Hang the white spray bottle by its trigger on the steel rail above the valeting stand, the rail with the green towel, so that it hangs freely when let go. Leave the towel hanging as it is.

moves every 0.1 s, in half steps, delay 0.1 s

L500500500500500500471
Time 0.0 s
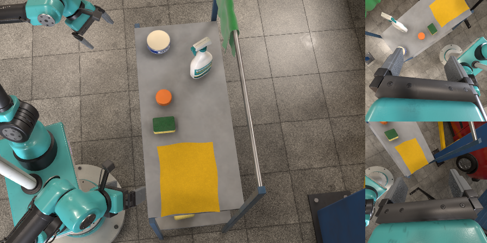C570 R462811309554574541584453474094 L432813438553582479441518422094

R504504502499498497500 L506506501504504500500
R506508505496496494500 L515514505509508500500
R509512509494494493500 L527524508515512501500
R512516512494492490500 L536532513522518501500
R514520513493490488500 L542536513526522501500
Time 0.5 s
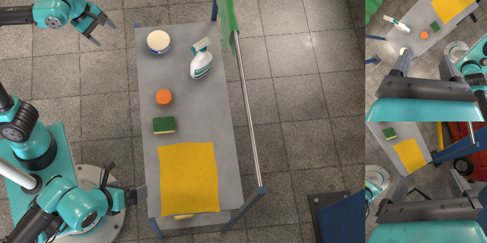C570 R463813311555572541583448479094 L437817439551584483435525428065

R515520516493490488500 L546540515526524501500
R515522516491488487500 L545540517526524501500
R517524517490486484500 L544540519528524502500
R515524516490488484500 L543540516528524502500
R514526518490488484500 L545540517526524501500
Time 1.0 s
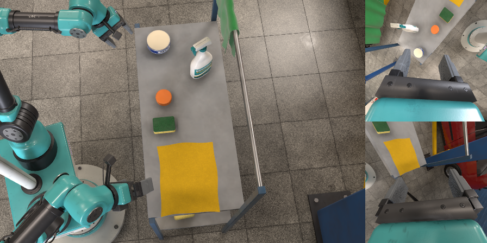C570 R467819315560568542577436493094 L449828444547588494420539453065

R514526518490486484500 L545538517526524501500
R512524517492486485500 L545538517527524504500
R513522515491486487500 L545538517527524504500
R512522512491488487500 L544538519526524501500
R512518512493490488500 L546538519526524501500
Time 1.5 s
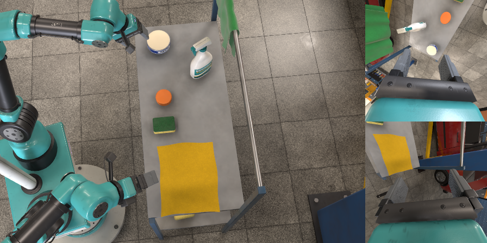C570 R471826320564563543567426509094 L462839448544590506412545484065

R508516511494492490500 L545538517527524504500
R507514508494492493500 L545538517527524504500
R504510506496494494500 L545538517525524503500
R503506504 L545538517524526505500
R501502503501498498500 L545536517524526505500
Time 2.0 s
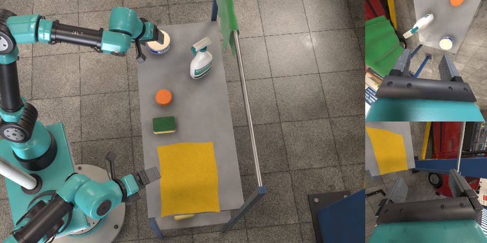C570 R473830322566560545560422517094 L475850453544588517410541516065

R500500500500498500500 L546538519525526503500
R500500500 L544538519527526504500
L543536516526524506500
L545536517524524505500
L546534519524526505500
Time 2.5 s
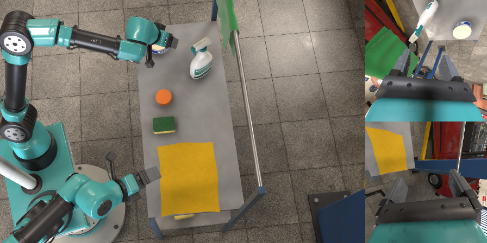C570 R473830322566560545560422517094 L487860458545585528416529547065

L546534519524526505500
L547536518524526505500
L544536519524526505500
L542534518522524504500
L540530514521522503500
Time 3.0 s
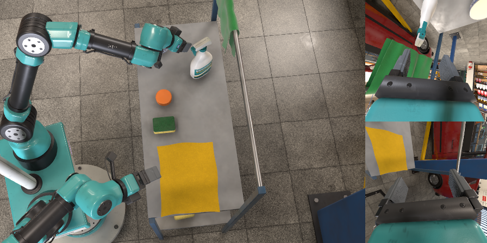C570 R473830322566560545560422517094 L500869463548580535430511571065

L532526511518520504500
L523518508513514501500
L514512504506508501500
L504504502
hold
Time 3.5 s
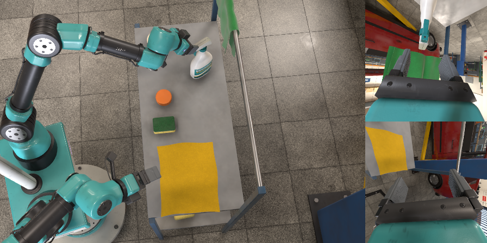C570 R473830322566560545560422517094 L507875466551577538440500580065

hold
L502502501
L513514506
L527530513
L540544519500502500500
L543550520
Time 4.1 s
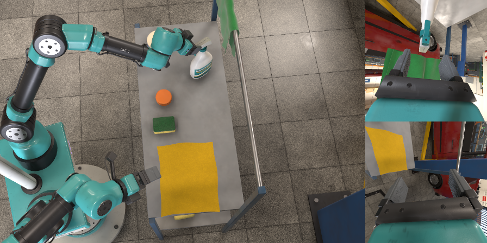C570 R473830322566560545560422517094 L511879468552577538441500580065

L541548521
L533542520
L524532514
L517522510
L508512506
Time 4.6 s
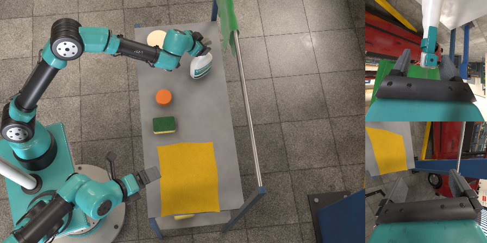C570 R473830322566560545560422517094 L520891472552577538441500581065

L503504504
hold
L500500500500500500460
L498500499500500500460
L500500500500500500460
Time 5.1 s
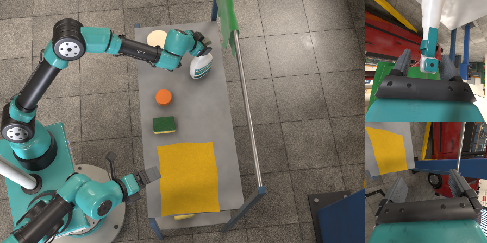C570 R473830322566560545560422517094 L521892473552577538441500581065

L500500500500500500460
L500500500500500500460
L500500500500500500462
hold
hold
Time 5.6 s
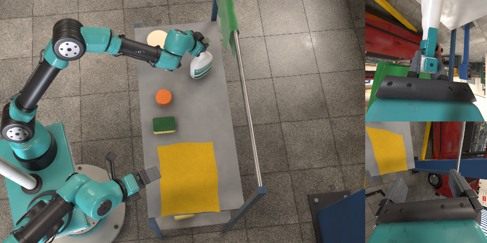C570 R473830322566560545560422517094 L521892473552577538441500581024

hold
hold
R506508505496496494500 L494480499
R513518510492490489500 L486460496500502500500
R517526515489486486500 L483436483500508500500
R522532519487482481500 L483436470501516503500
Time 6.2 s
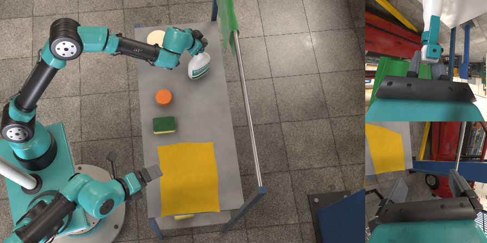C570 R475832323567559546556420522094 L519888473552577537442500581026

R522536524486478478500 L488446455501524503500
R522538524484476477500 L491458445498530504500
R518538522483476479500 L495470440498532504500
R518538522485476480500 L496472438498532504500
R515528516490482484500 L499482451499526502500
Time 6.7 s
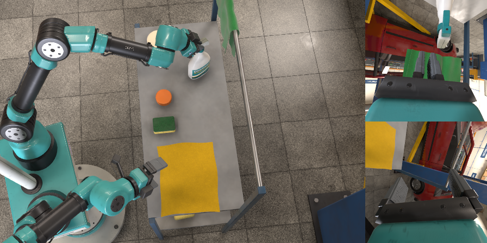C570 R481843330568552553530416545094 L516873458558579522465499594006

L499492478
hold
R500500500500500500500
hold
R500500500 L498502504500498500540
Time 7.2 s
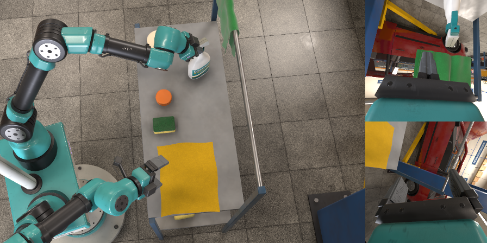C570 R482845332567550555523416549094 L516871454559579517473499596000

L493504510500492500540
L491508515501486498540
L489510519501482498540
L488512521501482498540
L488512521501480498536
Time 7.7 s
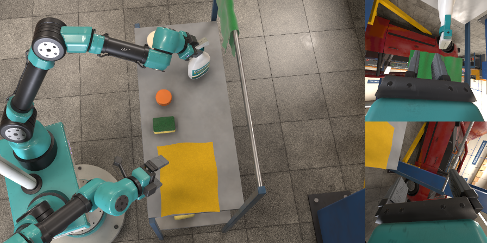C570 R482845332567550555523416549094 L514873457557578524462499593033

L487514523501480498500
L487512523501480498500
L489516524501482498500
L497524525501484498500
L507534528501486498500
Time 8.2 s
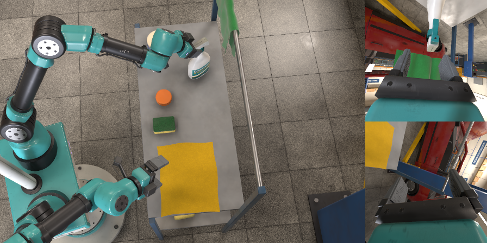C570 R482845332567550555523416549094 L511877464554577535446500584065

L521544525
L528546524
L527540522
L523534517
L519528511
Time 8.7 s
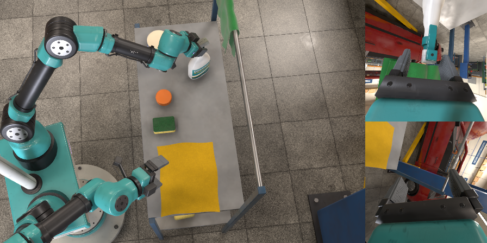C570 R482845332567550555523416549094 L517889470552577537442500582065

L513520510
L506510505
hold
hold
L500500500500498500460
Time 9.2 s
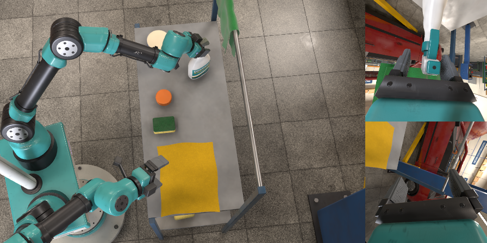C570 R482845332567550555523416549094 L519892472552577537442500582065

L500500500500498500460
L500500500500500500460
L500500500500500500460
L500500500500500500460
L500500500500500500463
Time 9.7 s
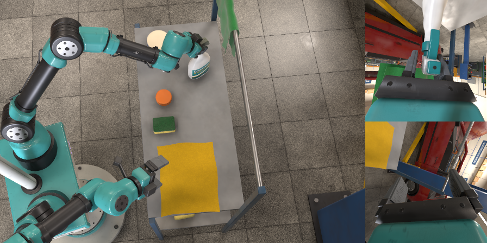C570 R482845332567550555523416549094 L519892472552577538442500581032

hold
hold
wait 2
L501488498
L501478498
L500468500
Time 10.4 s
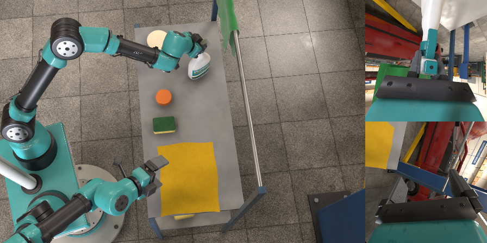C570 R483845332567550555523416549094 L519892472552577538442499581024

L499468502
L498476499
L498488499501500498500
L500494500
L500496500
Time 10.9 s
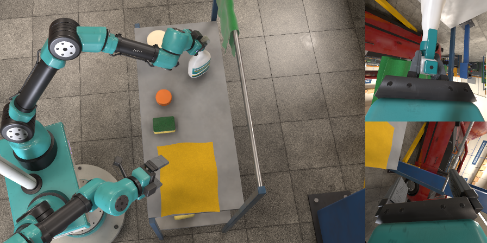C570 R482845332567550555523416549094 L519887472552577538442500581024

R500500500 L499492497
R506506507498494495500 L495476497
R513512515495488491500 L488458497501502498500
R518520522493482488500 L485444489501508498500
R520522527491478482500 L486442478500514500500
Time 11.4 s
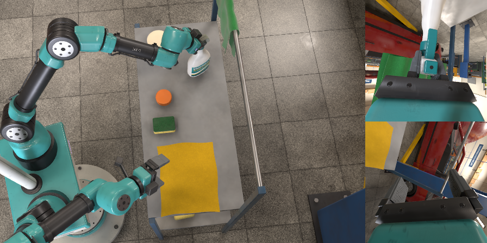C570 R484846333566549557517416552094 L518883471552577537442500582024

R517518519493482486500 L491458478500514500500
R510512511495488491500 L496476485501510498500
R507508508496492494500 L499486488500508500500
R508508506497494496500 L499488488500508500500
R505510509497492496500 L497486488500508500500
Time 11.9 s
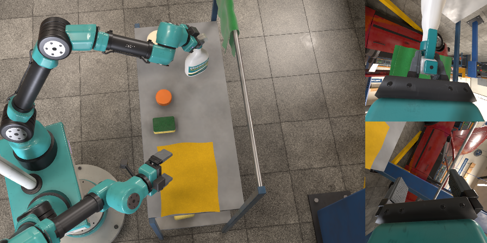C570 R488851338563545563500419558094 L516874467555578531451500587024

R504510511498492495500 L497486488502508501500
R505508509498492495500 L498486486502508501500
R506510511496490494500 L498486486501508498500
R507514512494488493500 L499486479500512500500
R508514515494486493500 L499486478500516500500
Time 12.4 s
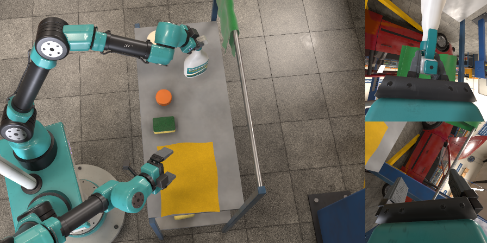C570 R489853341560544567493420560094 L515872464557578527457499590024

R508514517497484492500 L500486476500516500500
R509518519495482491500 L498486472500518500500
R511522523493476488500 L498486462500524500500
R514524527492472485500 L499484455500528500500
R517528530492470485500 L497486450502532501500
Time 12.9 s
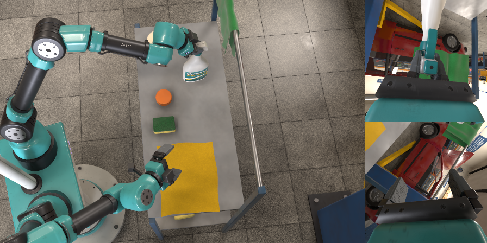C570 R492858346551543574474426561094 L515869455560578515475500597024

R518528528492468483500 L494488451502532501500
R519528529491468482500 L495492449502532501500
R519526526491470482500 L495492449500532500500
R519526526492468483500 L494494451500534500500
R519526525492468483500 L493494450500532500500
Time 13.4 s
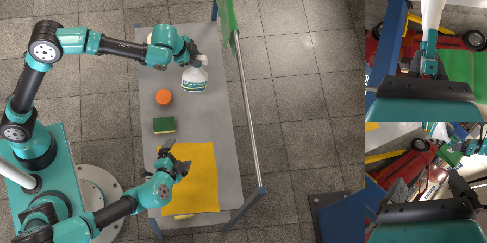C570 R497865354535543583445438556094 L514867441561579497506500600024

R521528525492468483500 L493494448500532500500
R518526524494470484500 L492492452501532498500
R518528524494468484500 L492494452501532498500
R518526524493468481500 L492494452500532500500
R518526522495470482500 L491494454500532500500
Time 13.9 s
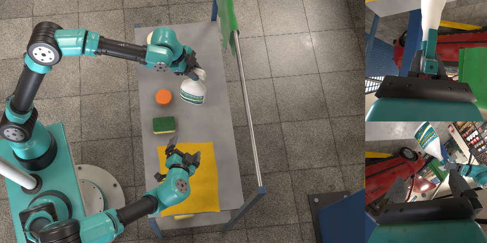C570 R502872361518545588423450541094 L512866428558579480533499594024

R517526521494468484500 L491496454499532497500
R516526523494468484500 L491498454498532499500
R518528524497468483500 L491502454500534500500
R517528521497468483500 L492506456501532498500
R517528521497468483500 L492508456498532499500
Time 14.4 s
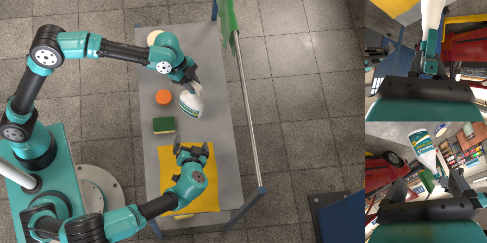C570 R507880368496548587406468514094 L510867414548578461563500577024

R516526523497468483500 L490510456498532499500
R516526523497468483500 L490510460498530499500
R516526523497468483500 L491512463498526499500
R518526522497468483500 L493510468498524499500
R517526521498468481500 L493506477498518499500
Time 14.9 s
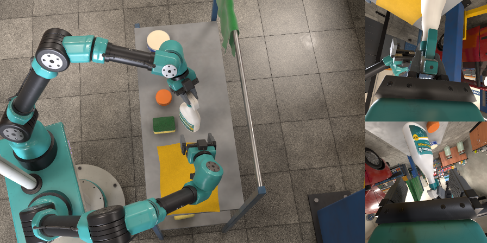C570 R512888374478554582402484485094 L508870402536577447583500556024

R517528521497470483500 L497504488498512499500
R516526518496472485500
R515524516498474486500
R510516511499482488500
R507512508499488493500
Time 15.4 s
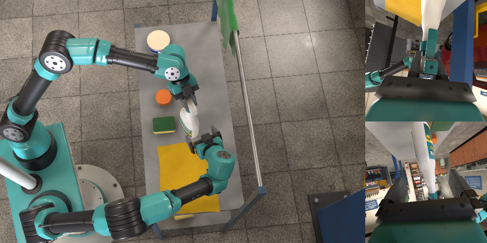C570 R516895380466560572409498458094 L507872398531577444588500548024

hold
hold
L498496499
hold
hold
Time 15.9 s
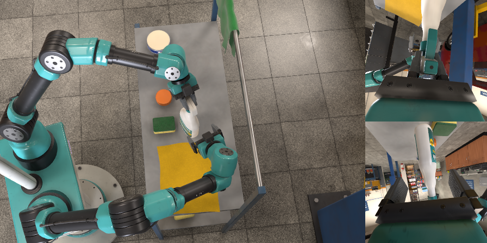C570 R517896381464562570412501453094 L507872398531577444588500548024

hold
R498498499
R496498498
hold
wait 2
R490510517
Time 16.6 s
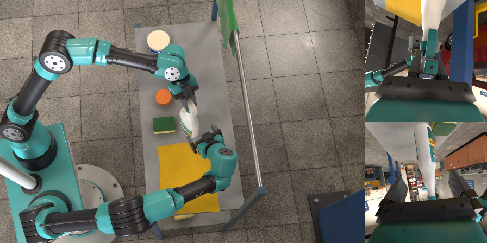C570 R517896380464562570412501453094 L507872398531577444588500548024

R479522534500502500500
R472532551
R469538556500502500500
R470538554500502500500 L499496502
R474534545
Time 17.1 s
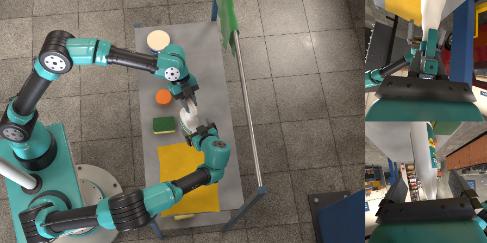C570 R511902391464562570411501454094 L507872398531577444588500548024

R480526533
R486520524
R494510513
hold
hold
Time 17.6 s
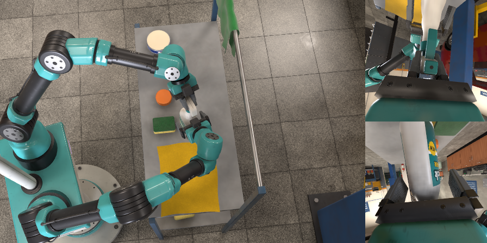C570 R506909399465562570411501455094 L507872398531577444588500548024

R500500500500500500460
R498500499500500500460
R498500499500500500460
R500500500500500500460
R500500500500500500460
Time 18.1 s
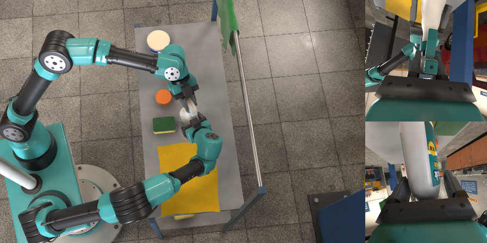C570 R506909399465562571411501455070 L507872398531577444588500548024

R500500500500500500460
R500500500500500500490
R500500500500500500490
R500498500500500500490
hold
hold
R500500500
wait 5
R504500500
hold
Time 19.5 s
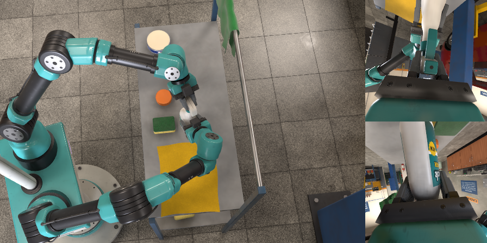C570 R506909399465562571411501455056 L507872398531577444588500548024

hold
hold
L498500499499500502540
L498500499499500502540
L500500500499500502538
L500500500
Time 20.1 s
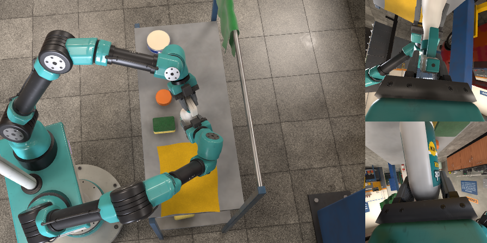C570 R507910399465562570411501455056 L507872398531576444588500548036

hold
hold
hold
hold
L497496505
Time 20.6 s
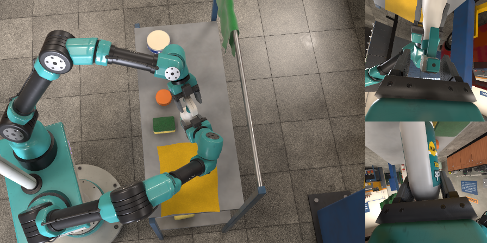C570 R507909399465562570411501455056 L507872398531576443588500548065

L491482514
L485464526
L480452537
R503492499500504500500 L472446546
R507484499501512498500 L459450554
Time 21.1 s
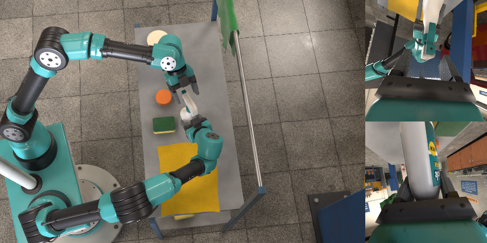C570 R507909399465562570411501455056 L503863405531576443588500548065

R510474498501518498500 L449462562
R515464496500526500500 L439478564
R519454493500534500500 L436488561
R519450491501536498500 L443490555
R520454490501536498500 L452492546
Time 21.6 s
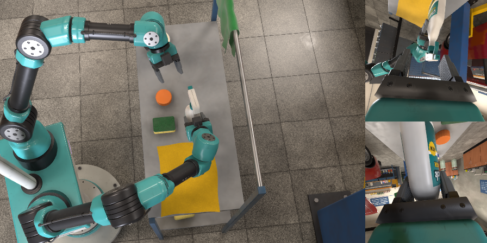C570 R511901398484563576402502478056 L488856421531576443588500548065

R523454489501538498500 L464494534
R523456489501538498500 L478498523
R521456488501536498500
R521456488503536499500
R523456489504538497500 L500500500
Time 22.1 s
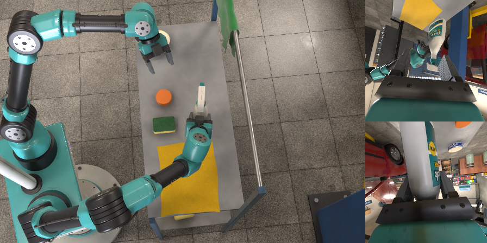C570 R517890395512563577401503513056 L481855428531576443588500548065

R520458490502538496500
R517456488502536496500
R515456487502536496500
R514458489502536496500
R513462491503534495500
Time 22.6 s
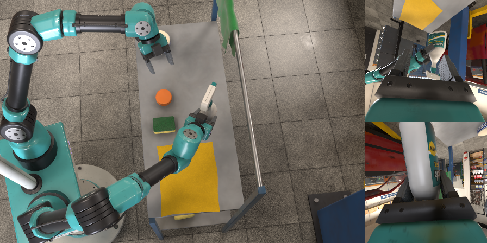C570 R522879392540561568412505547056 L481855428531577443588500548065

R508470493504524495500
R505476498504516497500
R506478496502514496500
R504480495501514498500
R505480494501516498500
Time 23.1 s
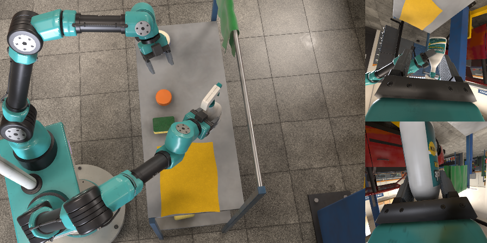C570 R524873390555558560424506565056 L481855428531577443588500548065

R507472490502524496500
R510464487503532495500
R516462485503536493500
R518466484505536494500
R521468483505536494500
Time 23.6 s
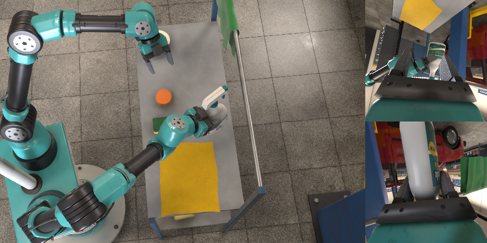C570 R527866387572555543445507583056 L481855428531577443588500548065

R524472482505536494500
R526476483508536493500
R528478482508536493500
R527484484506534496500
R525486485506530496500
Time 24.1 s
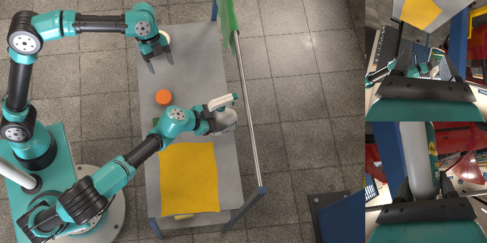C570 R533861382584550522473503596056 L481855428531577443588500548065

R519492489504524495500
R512492493502516496500
hold
hold
R503498499501500498500
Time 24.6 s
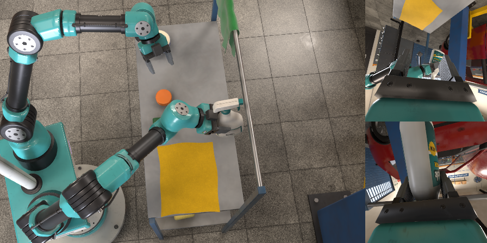C570 R538859379588548507492501600056 L481855428531577443588500548065

R517500501501502498500
R534502503500502496500
R540504503500502496500
R540504504502502496500
R535506505
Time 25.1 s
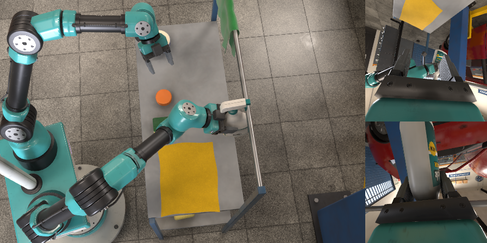C570 R545860380588546505494500600056 L481855428531577443588500548065

R530508503
R520510500
R509512500
R502512501
R499512502
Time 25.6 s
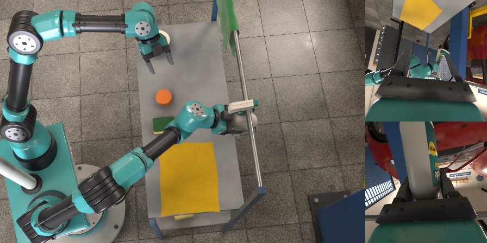C570 R551864381589546506494500600056 L481855428531577443588500548065

R498512499
R498512499
R500512500
R503512499
R504514500
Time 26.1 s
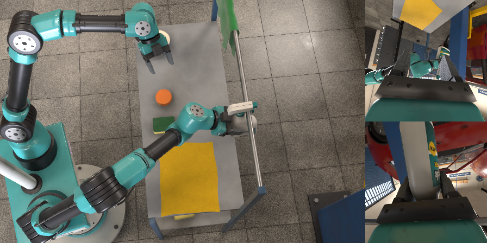C570 R551868381589546506494500600056 L481855428531577443588500548065

R504512500
R502506501
hold
hold
R500506500499502502538
hold
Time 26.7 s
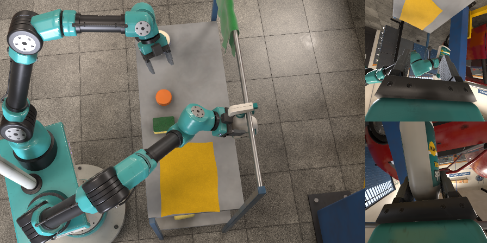C570 R552870381589545506494500600056 L481855428531577443588500548065

hold
hold
hold
R500500500500500500500
R500500500
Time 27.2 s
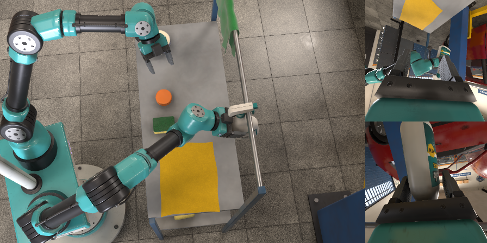C570 R552871381589546505494500600072 L481855428531577443588500548065

hold
hold
hold
R489494499
R470484497
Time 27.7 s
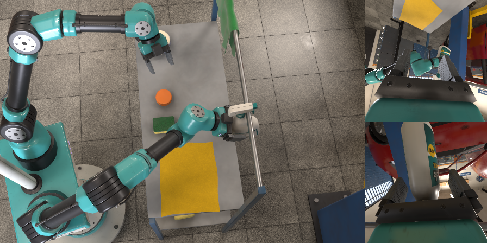C570 R552871381589546505494500600094 L481855428531577443588500548065

R448476498
R433476497
R418490495
R409514491
R411530491
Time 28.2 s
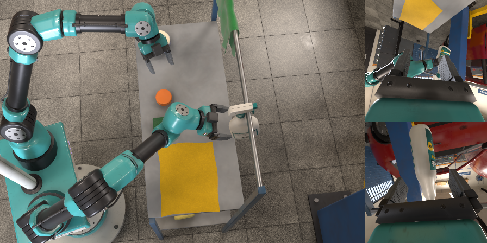C570 R537867380589545505494500600094 L481855428531576443588500548065

R415536493
R428532493
R447526495
R469516496
R487508499
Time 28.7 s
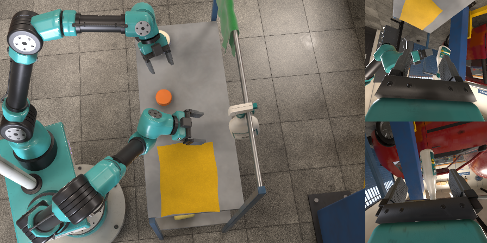C570 R516874377589545505494500600094 L481855428531576443588500548065

hold
hold
hold
hold
hold
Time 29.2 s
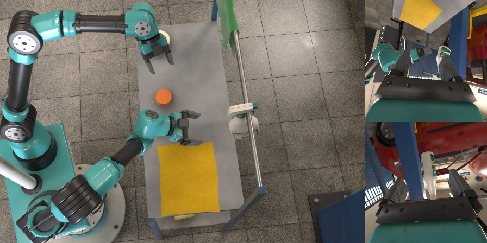C570 R514875377589545505494500600094 L481855428531577443588500548065

hold
hold
hold
hold
hold
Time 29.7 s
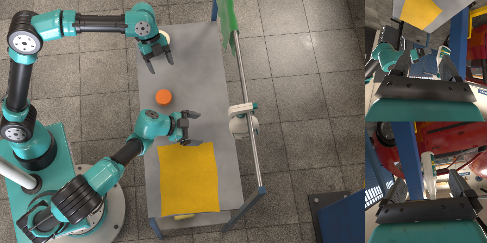C570 R514875377589545505494500600094 L481855428531577443588500548065

done
